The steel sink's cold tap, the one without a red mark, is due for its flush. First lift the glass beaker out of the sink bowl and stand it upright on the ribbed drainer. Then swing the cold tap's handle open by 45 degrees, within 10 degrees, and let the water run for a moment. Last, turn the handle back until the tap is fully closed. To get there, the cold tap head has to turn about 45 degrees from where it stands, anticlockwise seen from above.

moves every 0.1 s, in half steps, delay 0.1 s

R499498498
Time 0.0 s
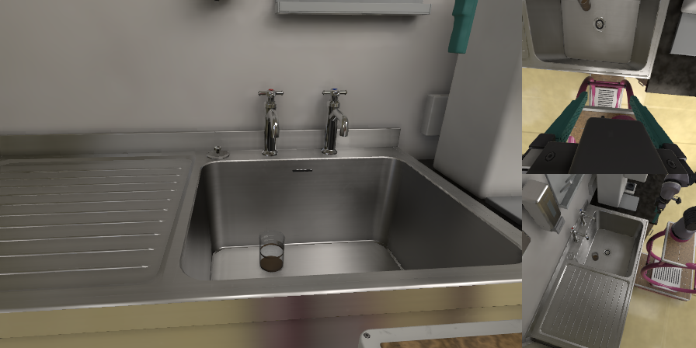C523 R560504348500600500600500508080e593401265

R493506505
R487516516502500499500
R476532533504500500500
R465546548507500502500
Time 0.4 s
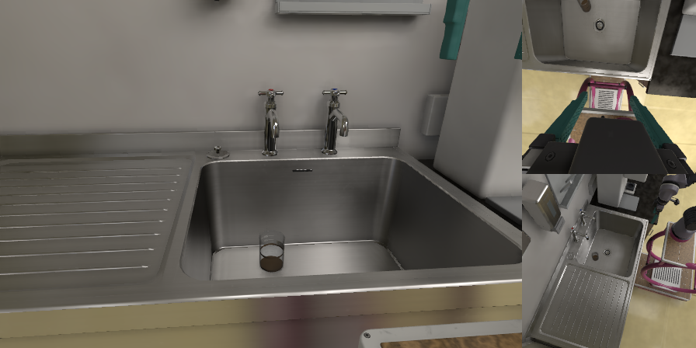C523 R558508352500600501600500508080e591400271

R454560559509500501500
R451566566511500500500
R448570570511500502500
R448570570511500502500
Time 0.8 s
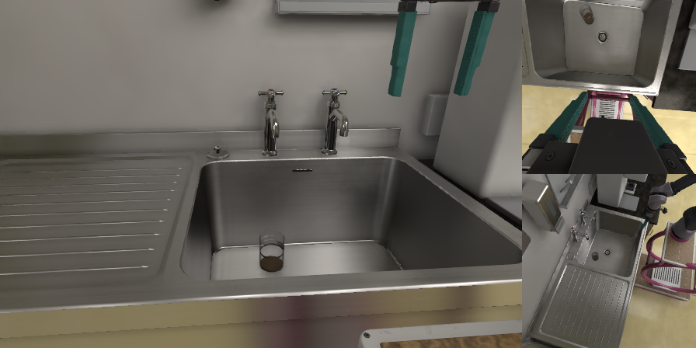C523 R548522365500600508600500508080e583401291

R448570570511500502500
R447570572511498502500
R447570572511498502500
R448570572511500502500
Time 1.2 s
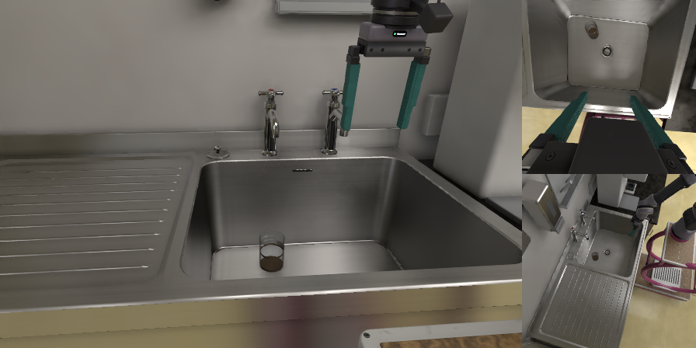C523 R537537381499599514600500508080e573406312

R448568572511500500500
R448570572511500500500
R448570570511500502500
R450570571511500502500
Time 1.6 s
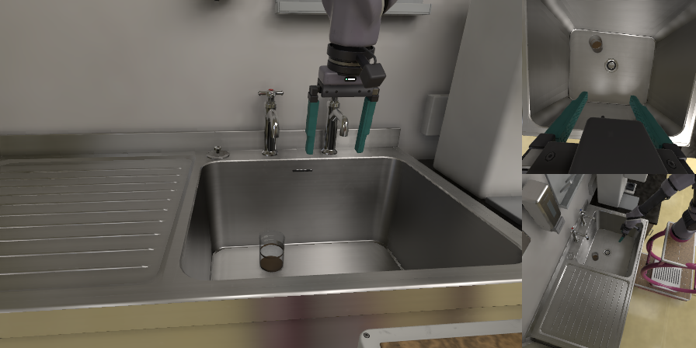C523 R526552396499598521600500508080e561416330

R452572570511500502500
R454574569511500502500
R455578567509500501500
R459580565509500501500
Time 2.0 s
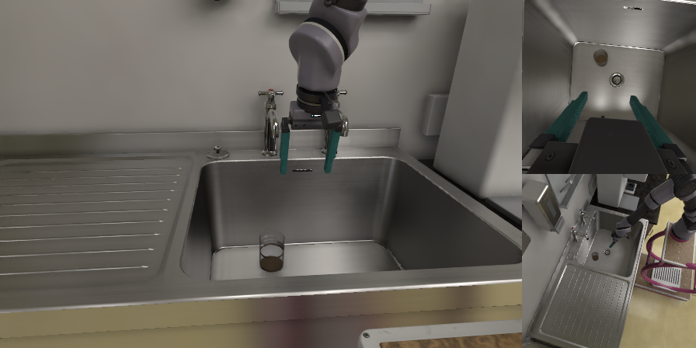C523 R516569410498596527600500508080e547430343

R464584561509500501500
R467586560509498501500
R471590558
R475592557505500502500
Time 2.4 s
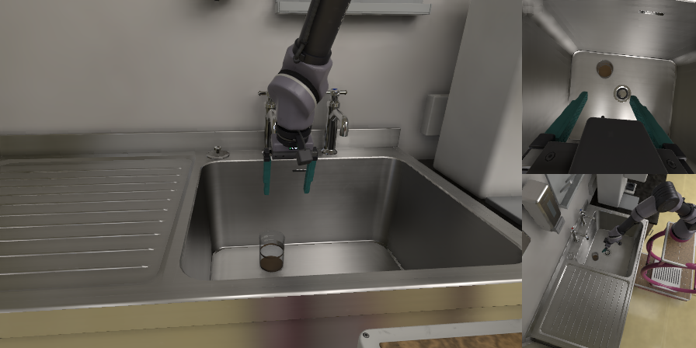C523 R509588423498595531600500509080e536448354

R480594553505500502500
R485596549504500500500
R489592543504500500500
R493584537
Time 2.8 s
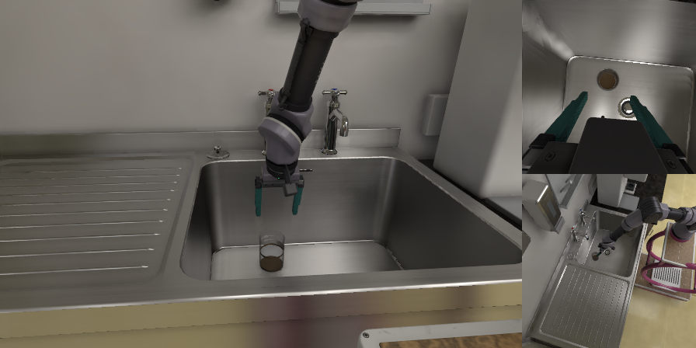C523 R505608434497594533600500509080e530468363

R496566529
R499546520
R499524509
R501510502
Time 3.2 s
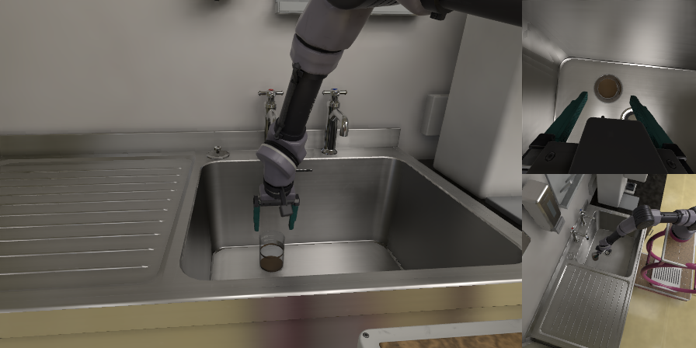C523 R505620438497594534600500509080e529479367

hold
hold
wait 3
R501494497
hold
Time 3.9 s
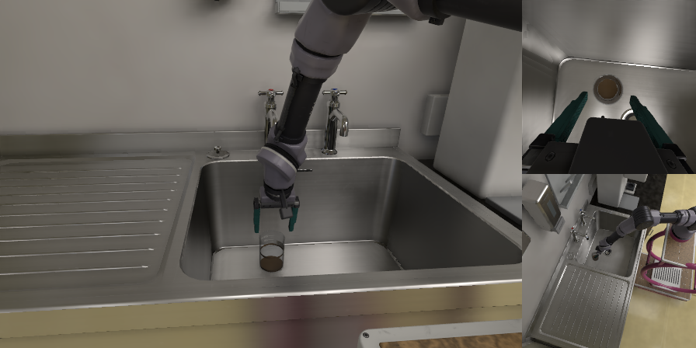C523 R505620438497594534600500509080e529479367

hold
R499500498
R498514501
R496532506
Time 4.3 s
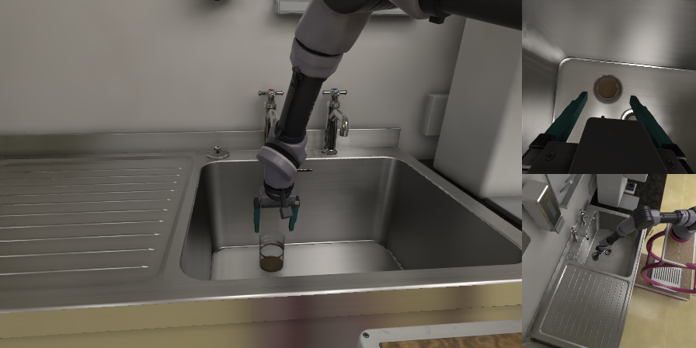C523 R505620438497594534600500509080e529481367

R497554514
R497566520
R500566522
R499556520
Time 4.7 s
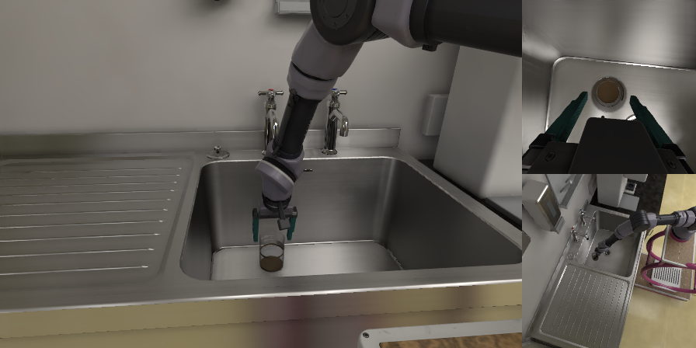C523 R504632442497594534600500509080e529494370

R500544517
R500532511
R500516504
hold
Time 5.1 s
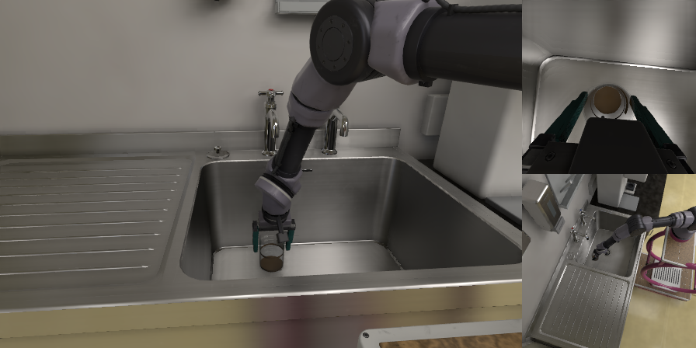C523 R504642445497594534600500509080e530503372

hold
R500496500500500500495
hold
hold
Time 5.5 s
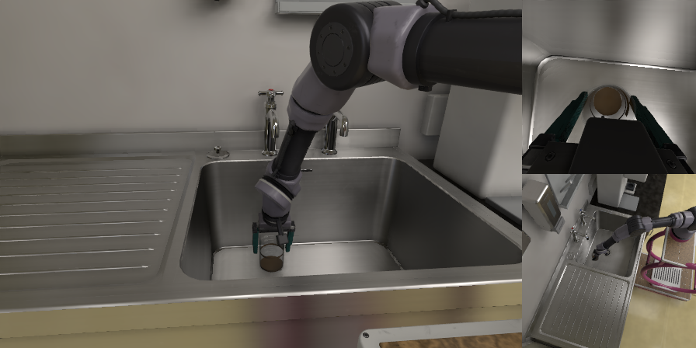C523 R504642445497594534600500509080e530503372

hold
hold
R499498498500500500495
hold
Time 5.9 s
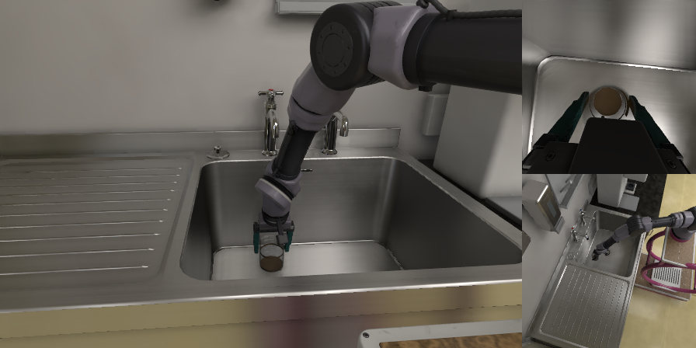C523 R504642445497594534600500509070e530503372

R501498497500500500495
R501496497
R499496498500500500495
hold
hold
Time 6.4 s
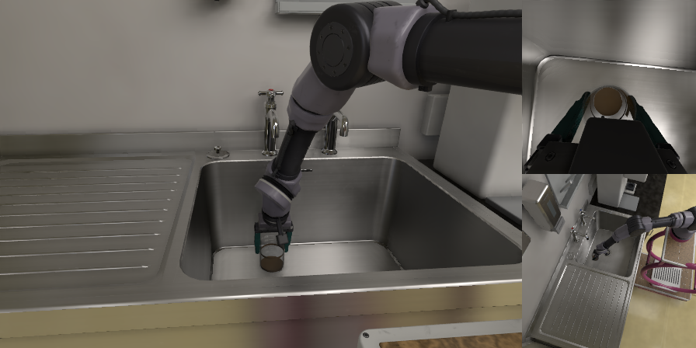C523 R504642445497594534600500509069e530503372

hold
R499482498
R498464494
R493440494
R493424492
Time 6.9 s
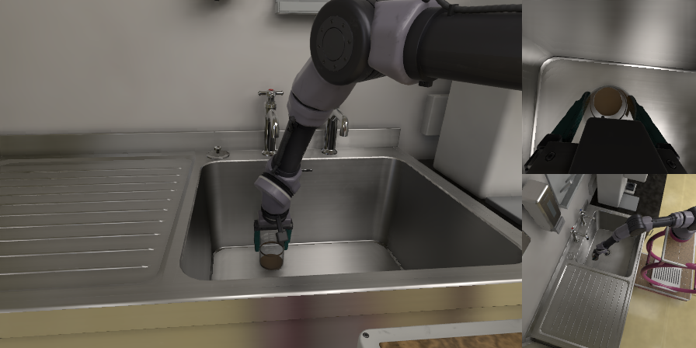C523 R503637445497594534600500509069e529497371

R490406491
R489394489
R487386490
R487384488e515408477
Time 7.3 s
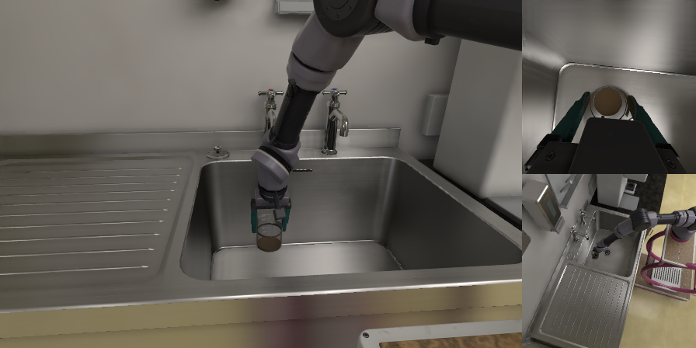C523 R501618443497594534600500509069e530479367

R486386486e516412475
R484386487e514416469
R478388483e512422465
R474390476e509426462
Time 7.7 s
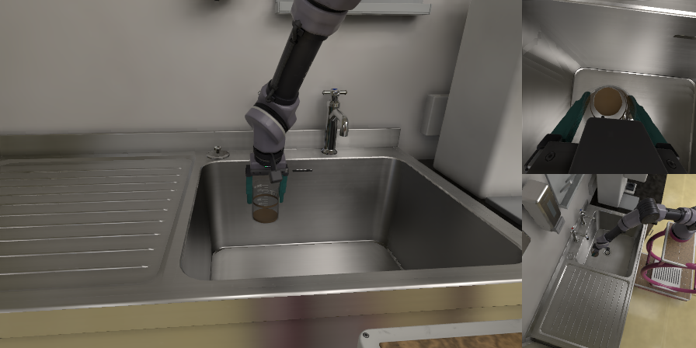C523 R498594441497594534600500509069e533461361

R465394471e502432456
R458400465e499440453
R450408459e492446452
R443416452e487454449
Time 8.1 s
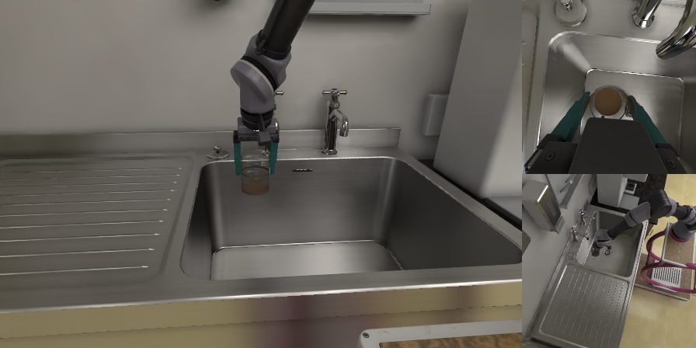C523 R488570433497594534600500509069e533447351

R433430442e478464449
R424444437e472476449
R418460433
R416472432
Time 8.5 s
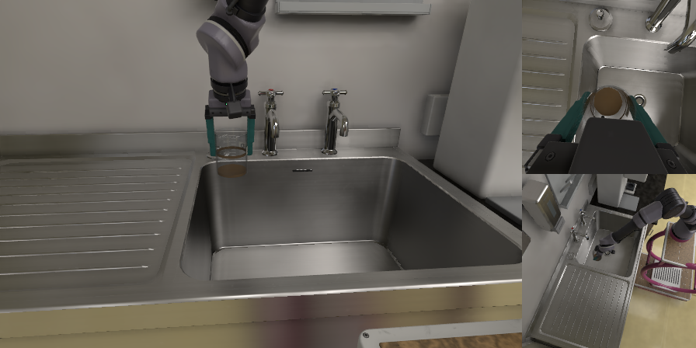C523 R475559422497594534600500509069e527442340

R415486430
R414496428
R412500429
R412500427
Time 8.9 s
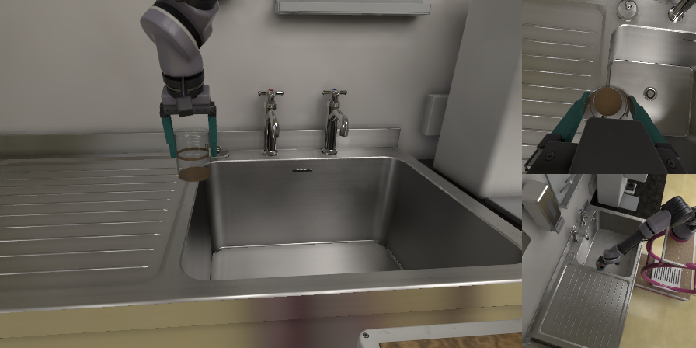C523 R454557406497594534600500509069e517444331

R413500426
R414502428
R421512434
R430522441
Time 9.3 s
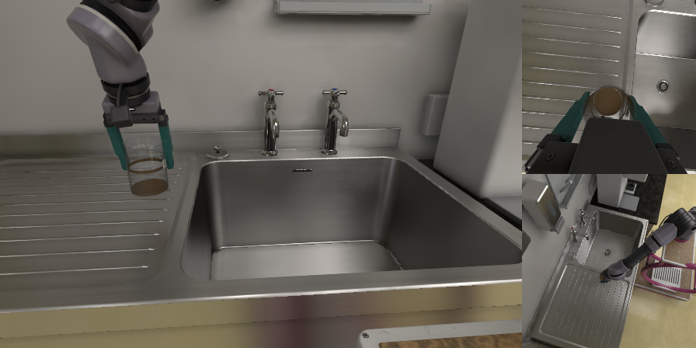C523 R438558393497594534600500509069e507450323

R448528456
R467528470
R483520483
R492510490
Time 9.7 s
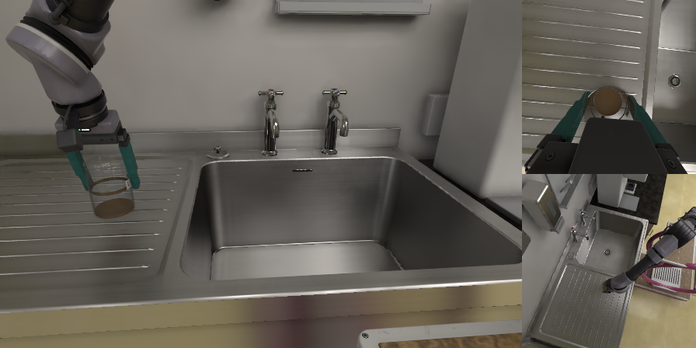C523 R428565385497594534600500509069e501456320

R499502496
hold
hold
hold
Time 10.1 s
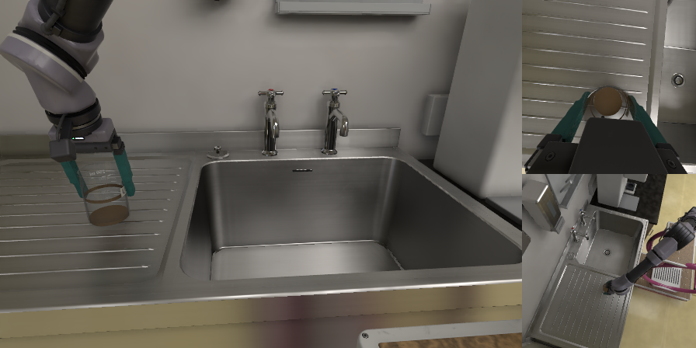C523 R427566384497594534600500509069e501457320

hold
hold
R504496499
hold
hold
R502496499
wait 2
R502502499
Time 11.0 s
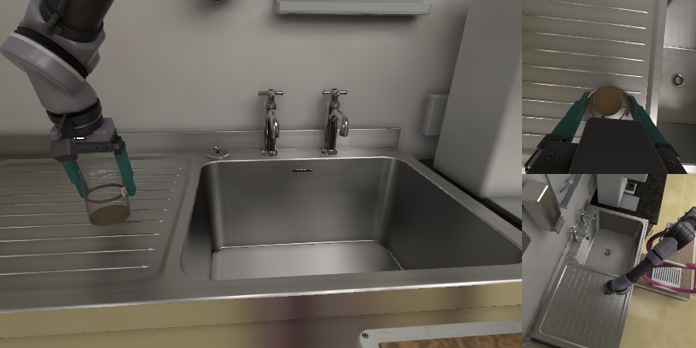C523 R427566384497594534600500509069e501457320

R502506499
R502508499
R502508499
R502510499
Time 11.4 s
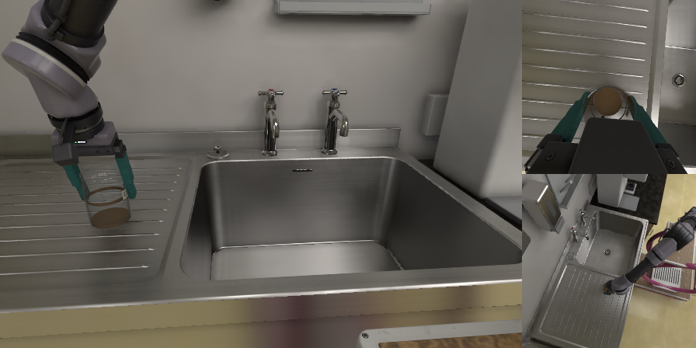C523 R427568384497594534600500509069e501458320

R502510499
R502508499
R502506499
R502508499
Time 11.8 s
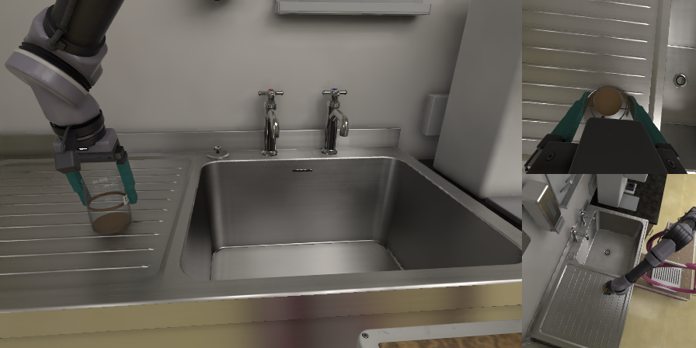C523 R427571385497594534600500509069e500459320

R502508499
R502508499
R501508497
R501510497
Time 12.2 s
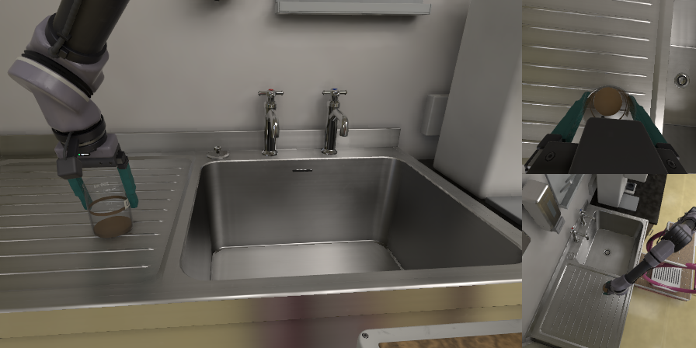C523 R427572385497594534600500509069e499461321

R501496497
hold
hold
hold
hold
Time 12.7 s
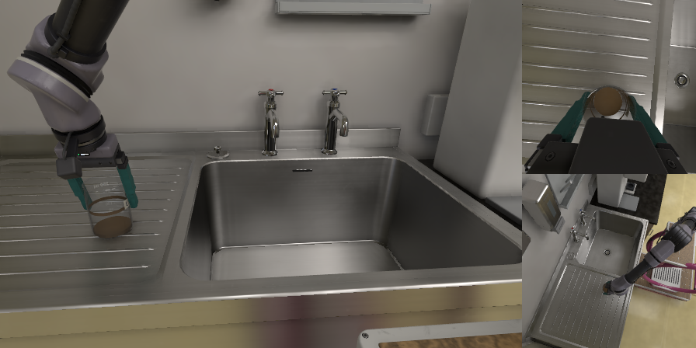C523 R427572385497594534600500509069e499460321

hold
R504498499500500500510
hold
hold
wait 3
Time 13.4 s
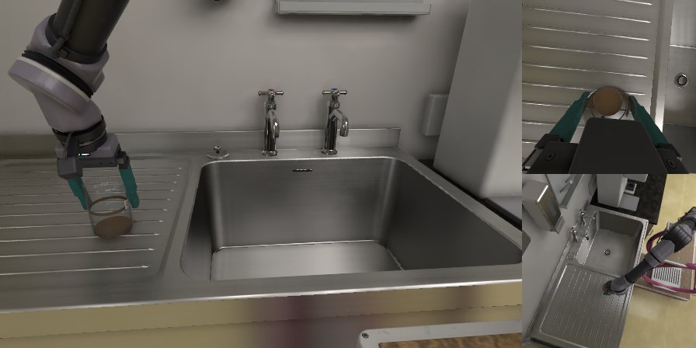C523 R427572385497594534600500509079e500460321

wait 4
R499496498
hold
hold
R501494497
R501480497
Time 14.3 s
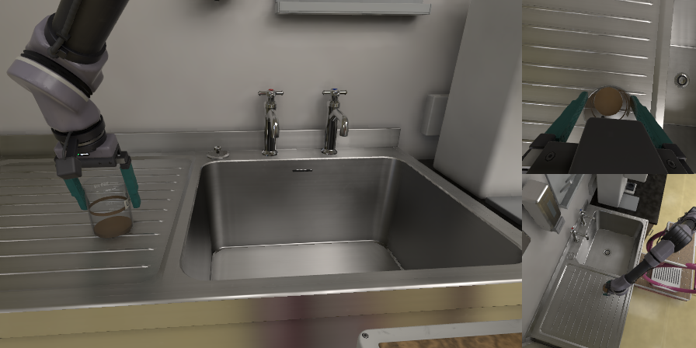C523 R427572385497594534600500509079e499460321

R501458497
R502432499
R504410499
R510396503502500499500
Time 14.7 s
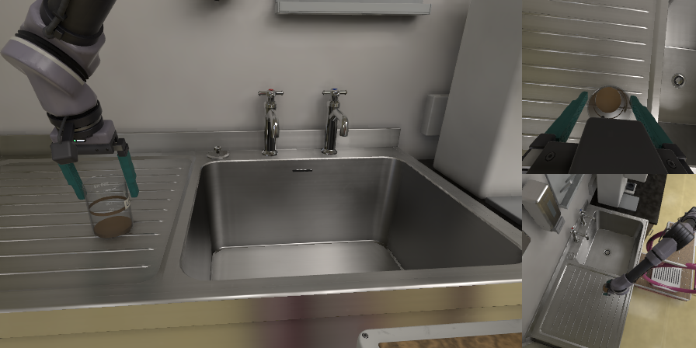C523 R427560385497594534600500509079e503454319

R521394509
R542410525503500501500
R565430539504500500500
R582454550506500500500
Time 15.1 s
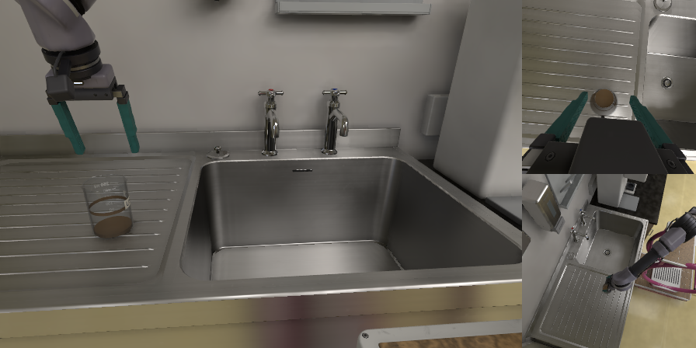C523 R433543388497594535600500509079e511442318

R592470554506500500500
R599480560506500500500
R599480560507500502500
R596482559506502500500
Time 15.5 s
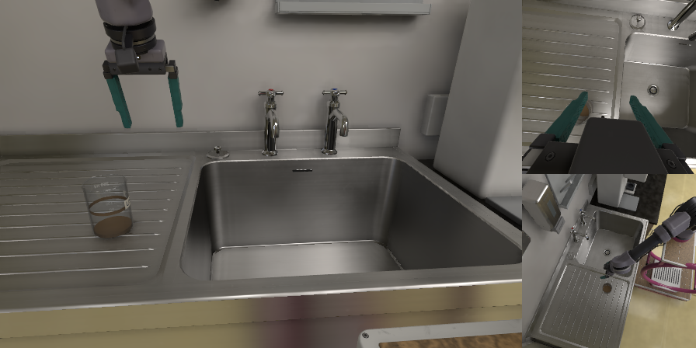C523 R452537401496592540600500509079e522432321

R596480559506502500500
R597480561506500500500
R599480560507500502500
R599482560507500502500
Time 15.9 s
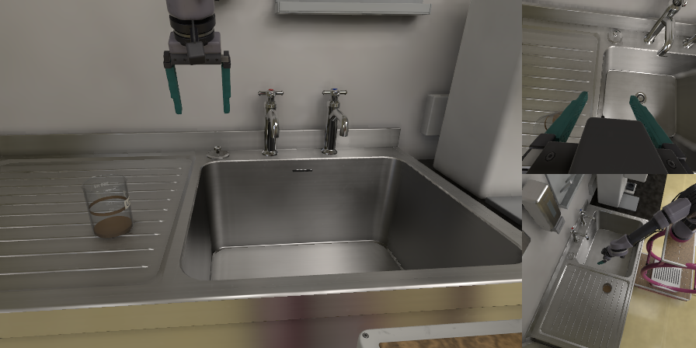C523 R473533414496590544600500509079e533426324

R599480560506500500500
R599480560506500500500
R596480559506500500500
R596482559506500500500
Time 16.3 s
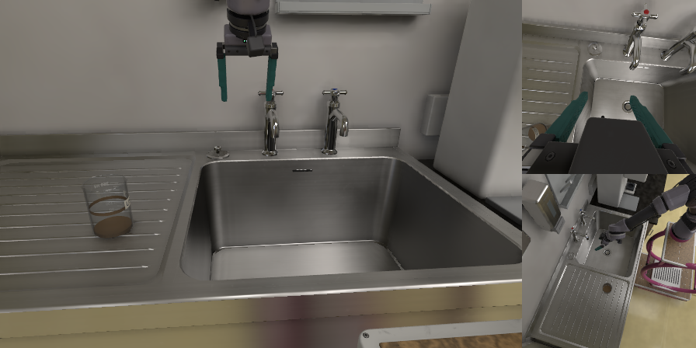C523 R496529429496587548600500509079e543422328

R596480559507500502500
R599482560507500502500
R599482560506500500500
R595482562506500500500
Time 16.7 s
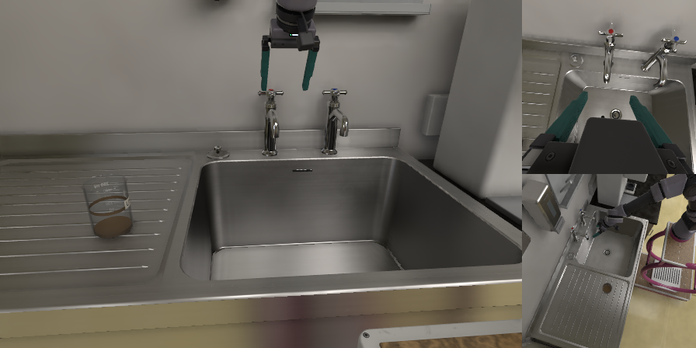C523 R514527440495585552600500509079e554420333

R593482563507500502500
R589488568507500502500
R584494577506500500500
R576504584
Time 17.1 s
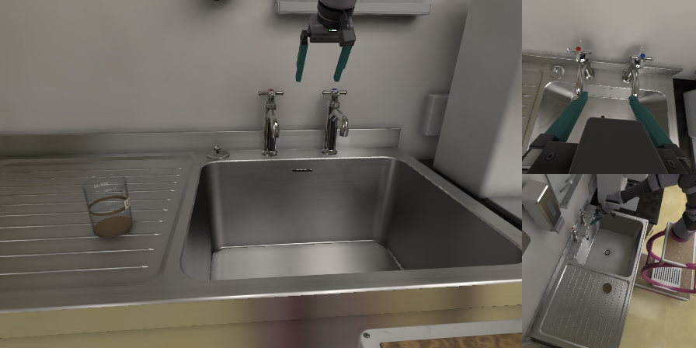C523 R533524455495583556600500509079e564422341

R566510588503500501500
R553514587503500501500
R539516579
R525514559
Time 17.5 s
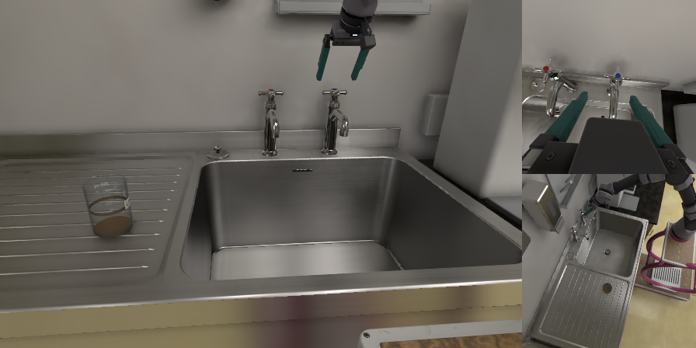C523 R546527473495582557600500509079e571431355

R515510539
R505502519
hold
R501496497
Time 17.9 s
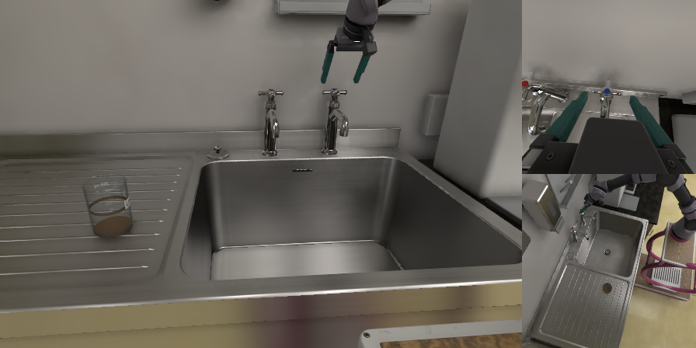C523 R549529481495582557600500509079e573435359

hold
hold
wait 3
R497498497
hold
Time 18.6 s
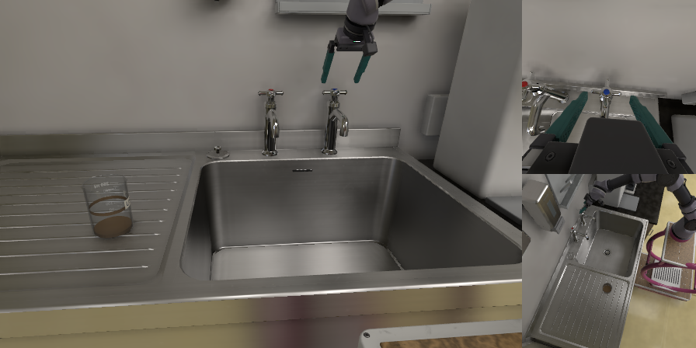C523 R549529481495582557600500509079e573435359

R497498497
hold
hold
R496508500
R493520503
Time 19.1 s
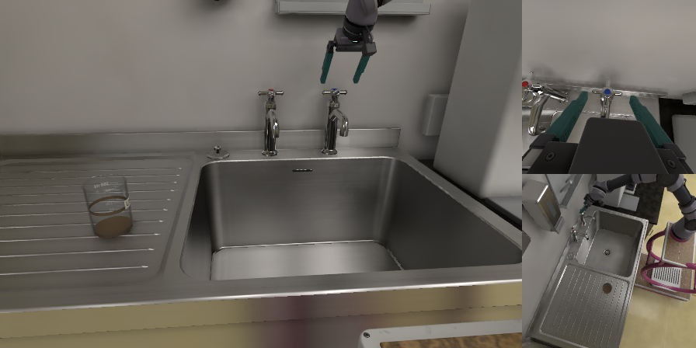C523 R549530481495582557600500509079e572436359

R492532512
R493536520502502499500
R496534523
R496528519
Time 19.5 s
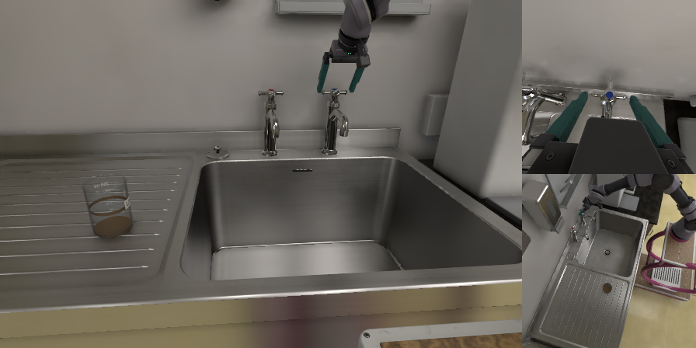C523 R547538486496582557600500508079e570442364

R501520514
R500516511
R500508506
hold
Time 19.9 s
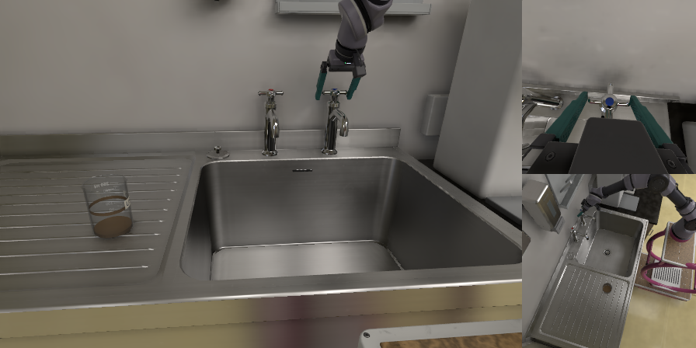C523 R547542488496582557600500508079e570446367

hold
R499496496500500500492
hold
hold
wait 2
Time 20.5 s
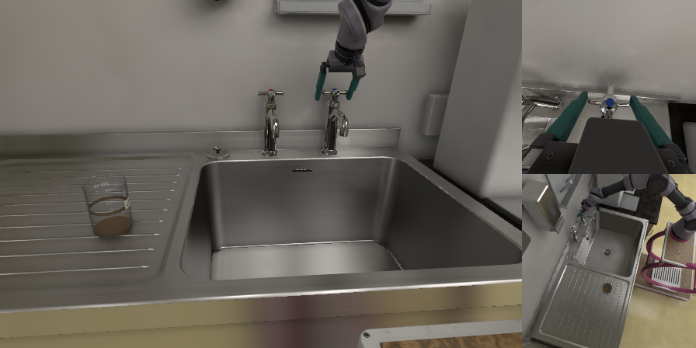C523 R547542488496582557600500508072e570445367

R497498499500500500492
hold
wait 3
R497496499500490500500
R497496497500480500500
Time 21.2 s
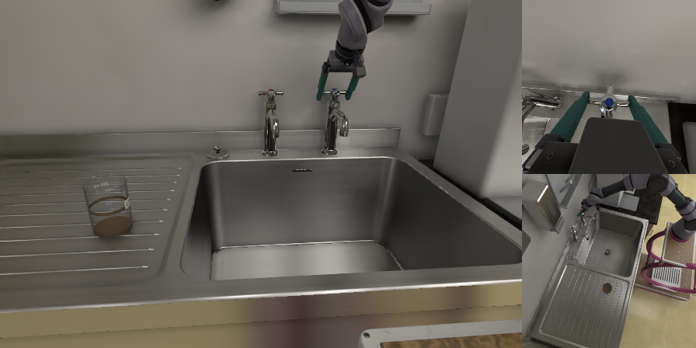C523 R547542488495582557600500510072e571446367

R497498497500472500500
R497498497501468502500
R495498498501464502500
R494498496501462502500
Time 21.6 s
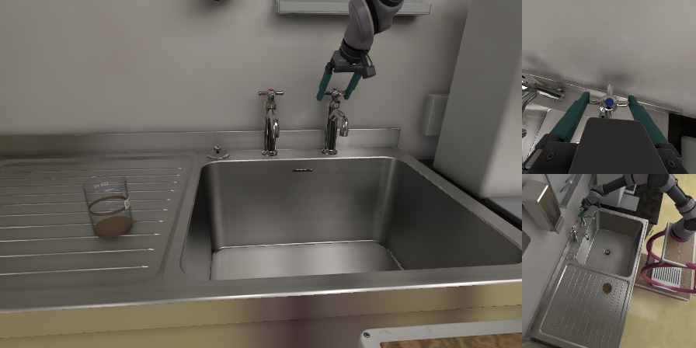C523 R547542488483582555595499530072e583446369

R494498496501460502500
R494496496501458502500
R494496496499458503500
R494496496499460503500
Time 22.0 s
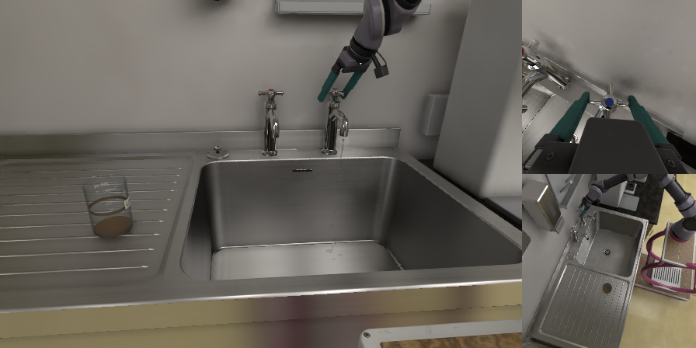C523 R546542487469582548583499555072e597452373

R494496496499462503500
R494496496499466503500
R496496495499470503500
R496496495499474503500e534540515
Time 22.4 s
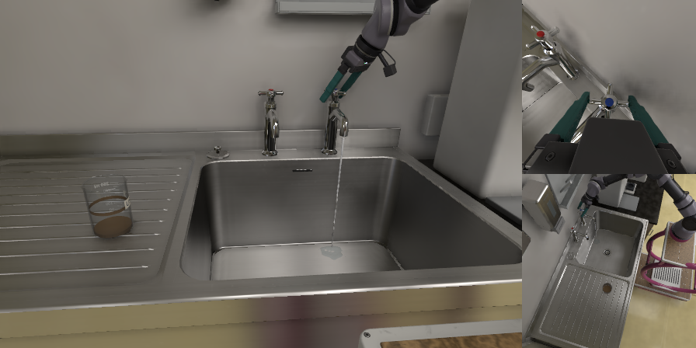C523 R546542487459582540568498573072e605458376

R497496497499484503500e523530510
Re511516506
hold
hold
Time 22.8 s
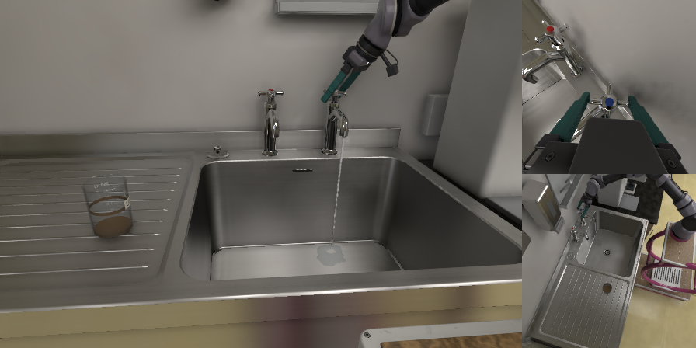C523 R545542487456582537563498577072e608462377

hold
hold
hold
hold
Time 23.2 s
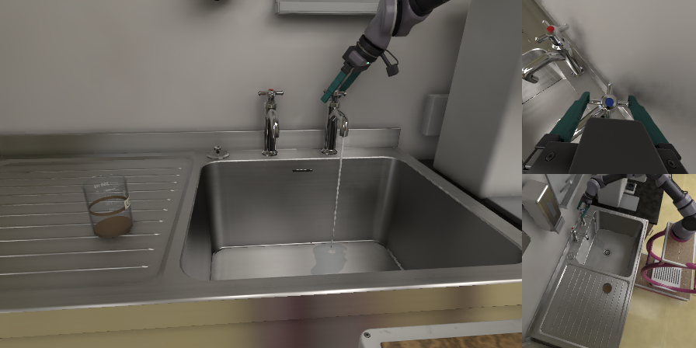C523 R545542487456582537563498578072e608462377

hold
hold
hold
hold
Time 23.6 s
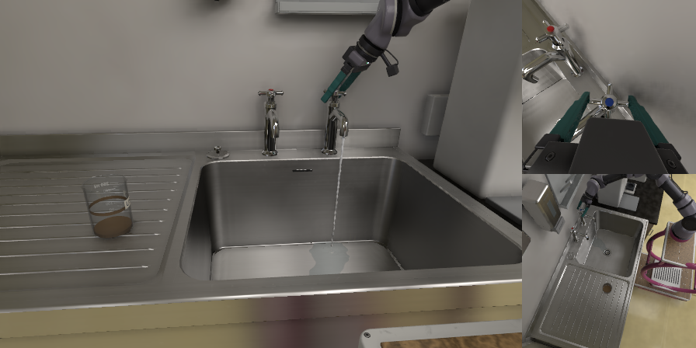C523 R545542487456582537563498578072e608462377

hold
hold
hold
hold
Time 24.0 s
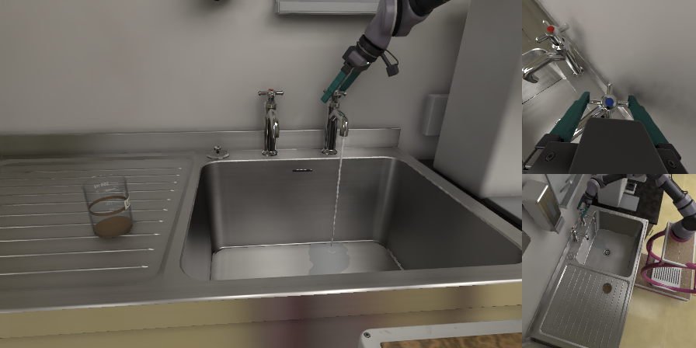C523 R545542487456582537563498578072e608462377

hold
hold
hold
hold
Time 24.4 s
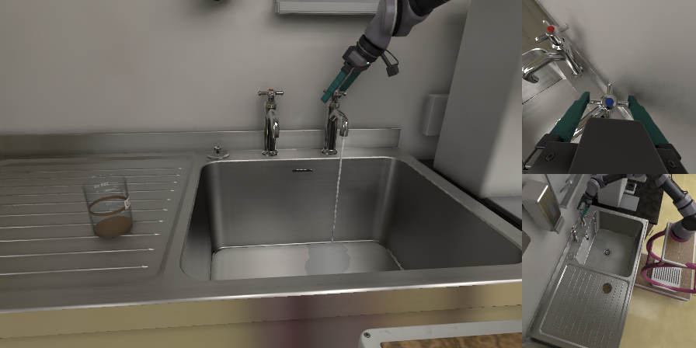C523 R545542487456582537563498578072e608462377

hold
hold
hold
hold
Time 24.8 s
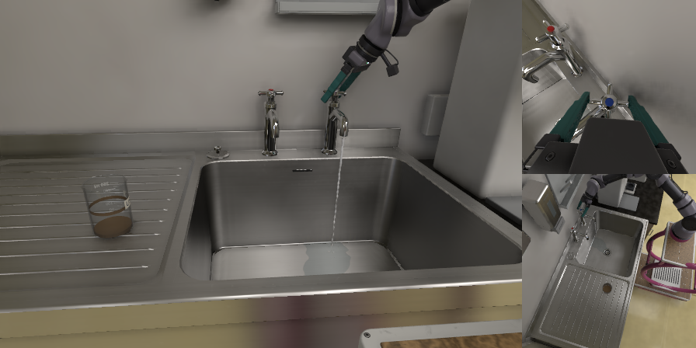C523 R545542487456582537563498578072e608462377

hold
hold
hold
hold
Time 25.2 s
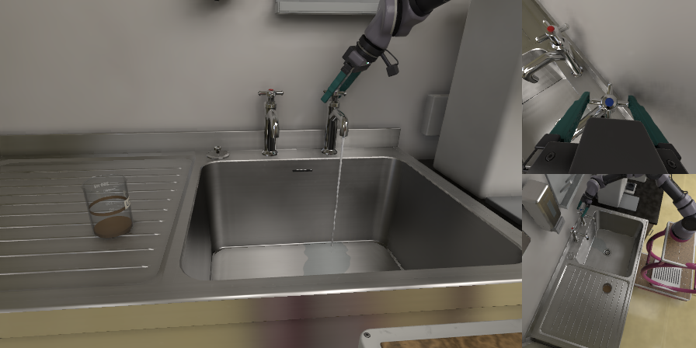C523 R545542487456582537563498578072e608462377

hold
hold
hold
hold
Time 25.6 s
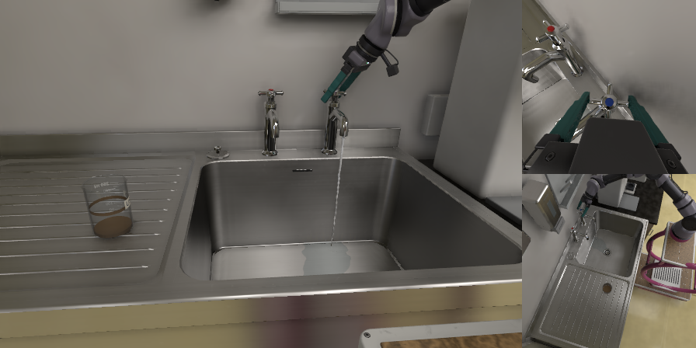C523 R545542487456582537563498578072e608462377

hold
hold
hold
hold
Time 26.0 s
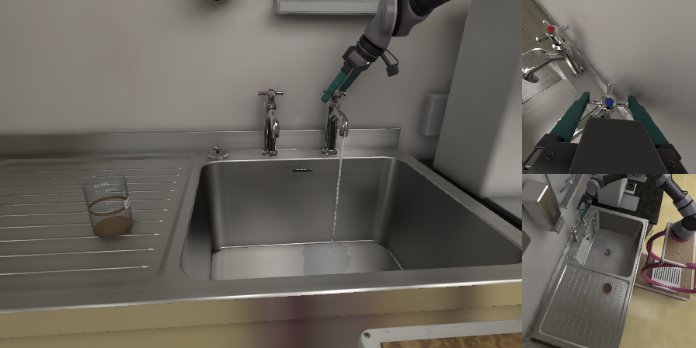C523 R545542487456582537563498578072e608462377

hold
R499496498497508503500
R499496498497516503500
R500496500497524503500
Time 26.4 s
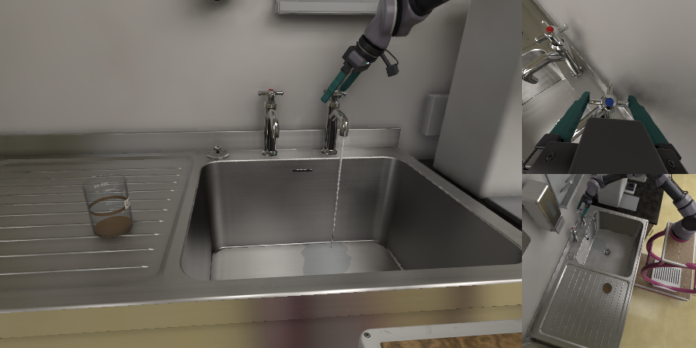C523 R546542487458582539566498575072e607460376

R500496500499530503500
R500496500498534501500
R500496500498534501500
R500496500498536501500
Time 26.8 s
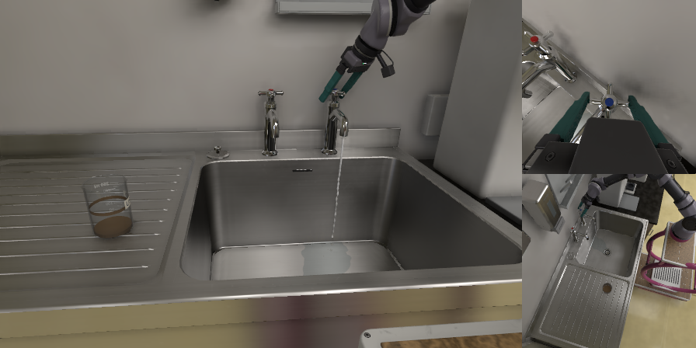C523 R546542487468582548582500557072e601454374

R502496499500538500500
R502496499500540500500
R502496499500540500500
R502496499500538500500
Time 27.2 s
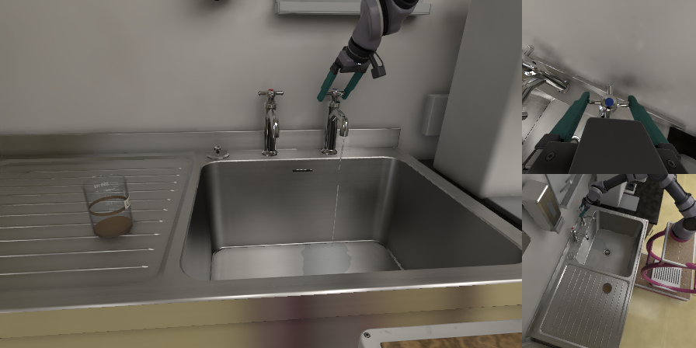C523 R547542488480582554594501533072e588448371

R502496499501536497500
R504496499501534497500
R502496499501530497500
R504496499501526497500
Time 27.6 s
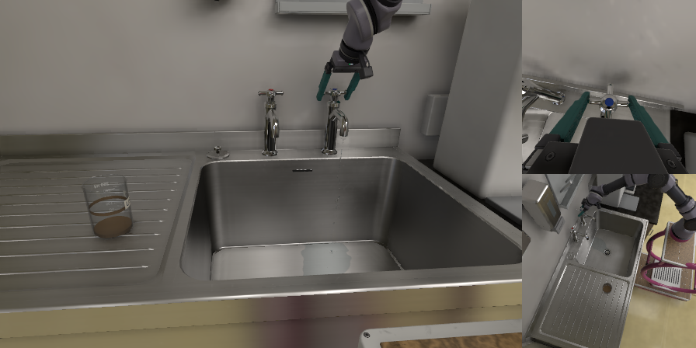C523 R547542488491582557599501514072e575445368

R504496499501522497500
R501496497501516497500
R501496497
R501496497499508498500
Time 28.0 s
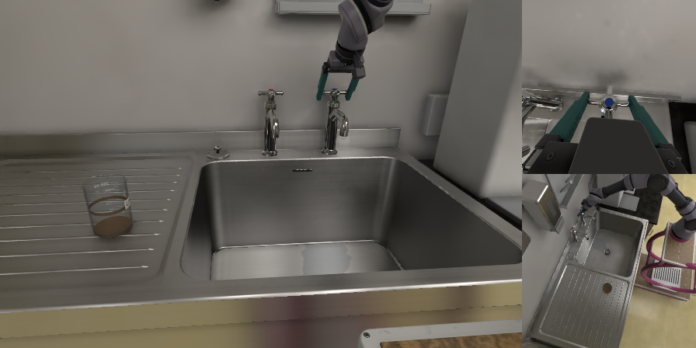C523 R548542488496581558600501506072e570445367

hold
hold
R499496498499506498510
hold
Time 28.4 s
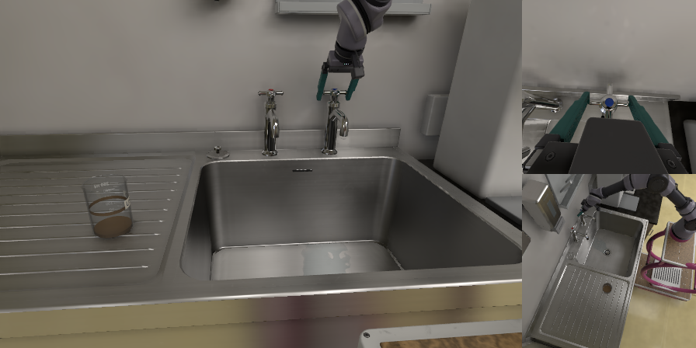C523 R548542488497582557600500505072e569446367

hold
R499496498502504499500
hold
hold
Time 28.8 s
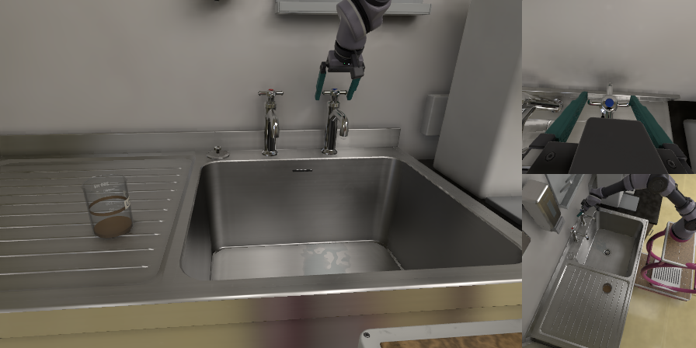C523 R547542488497581558600500504080e569446367

R500494496
R501486487
R500472478
R500454468
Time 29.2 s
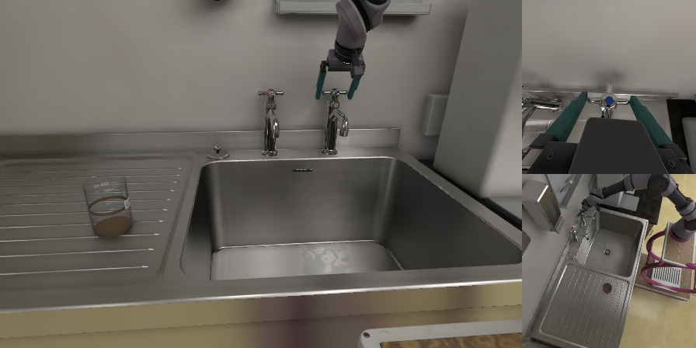C523 R548538485498581558600500503080e568443365

R500442457
R503436441
R502438428
R503450424
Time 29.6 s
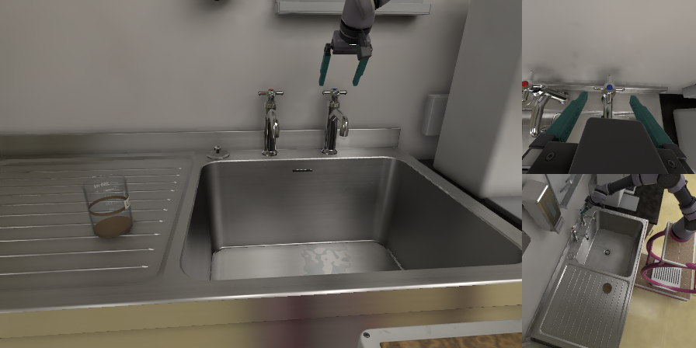C523 R548526473498581558600500503080e569431354

R500464429
R501478442
R501484459
R501490474
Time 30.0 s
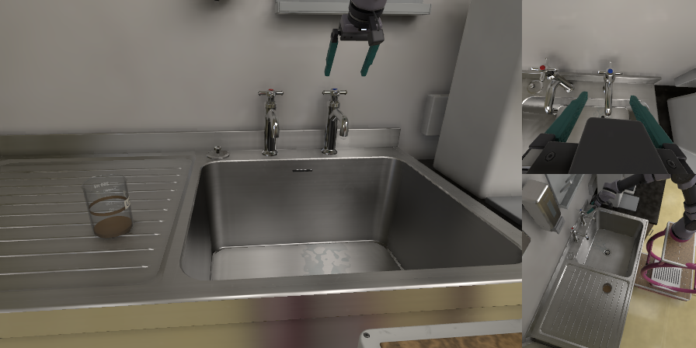C523 R549522463498581558600500503080e569422343

R499494486
R499496492
hold
hold
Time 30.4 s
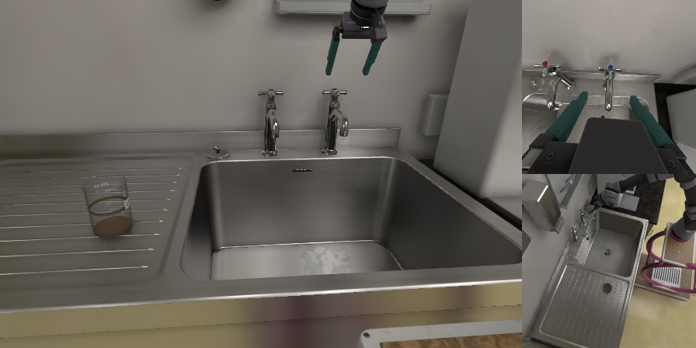C523 R548521461498581558600500503080e570421342

hold
hold
hold
hold
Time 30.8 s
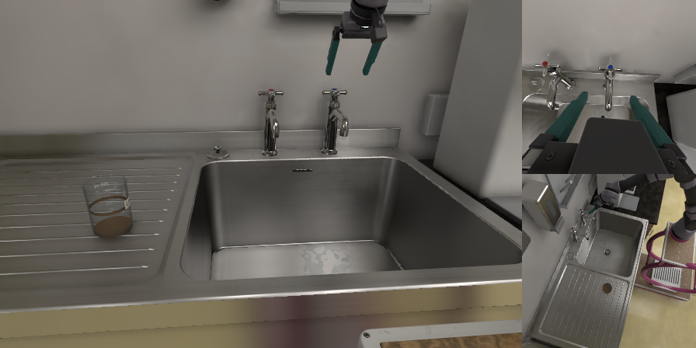C523 R548522461498581558600500503080e570421342

R500498500
hold
hold
hold
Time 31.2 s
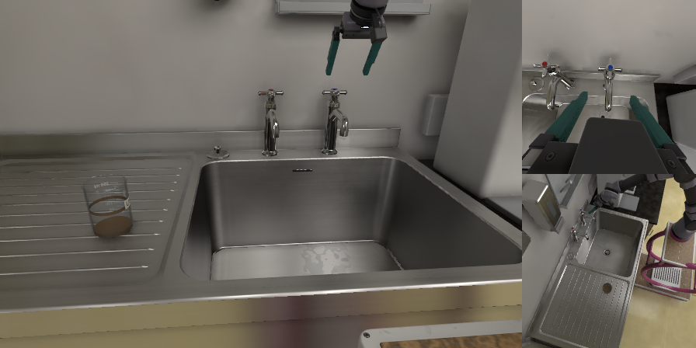C523 R549522461498581558600500503080e570421342

hold
hold
hold
hold
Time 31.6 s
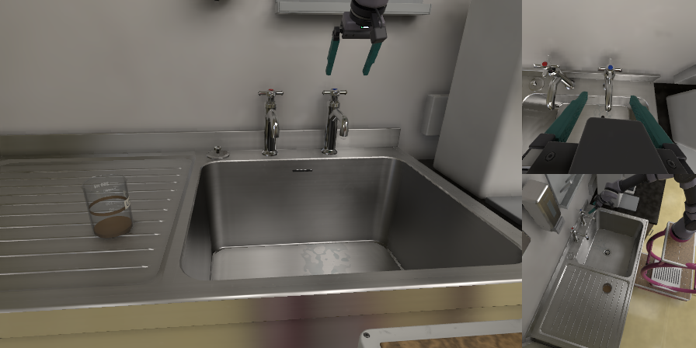C523 R549522461498581558600500503080e570421342

hold
hold
hold
hold
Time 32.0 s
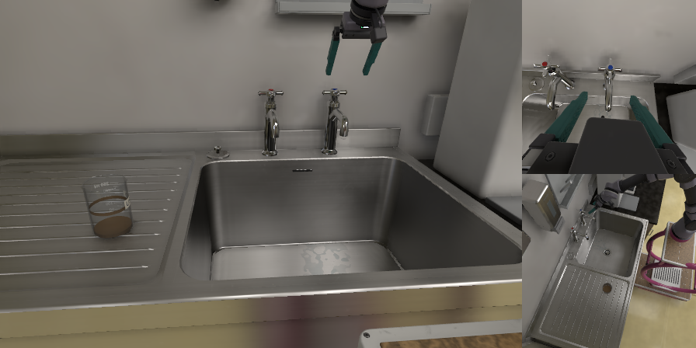C523 R549522461498581558600500503080e570421342

hold
hold
hold
hold
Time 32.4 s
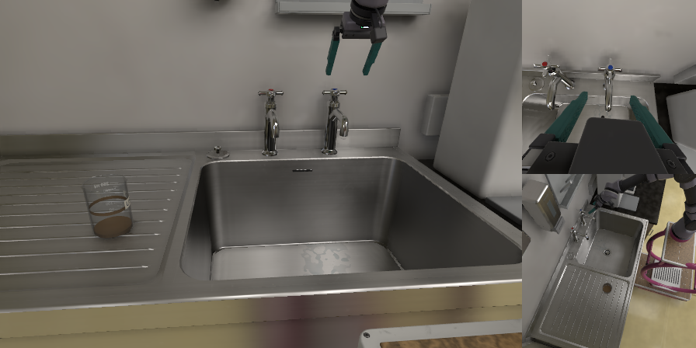C523 R549522461498581558600500503080e570421342

done
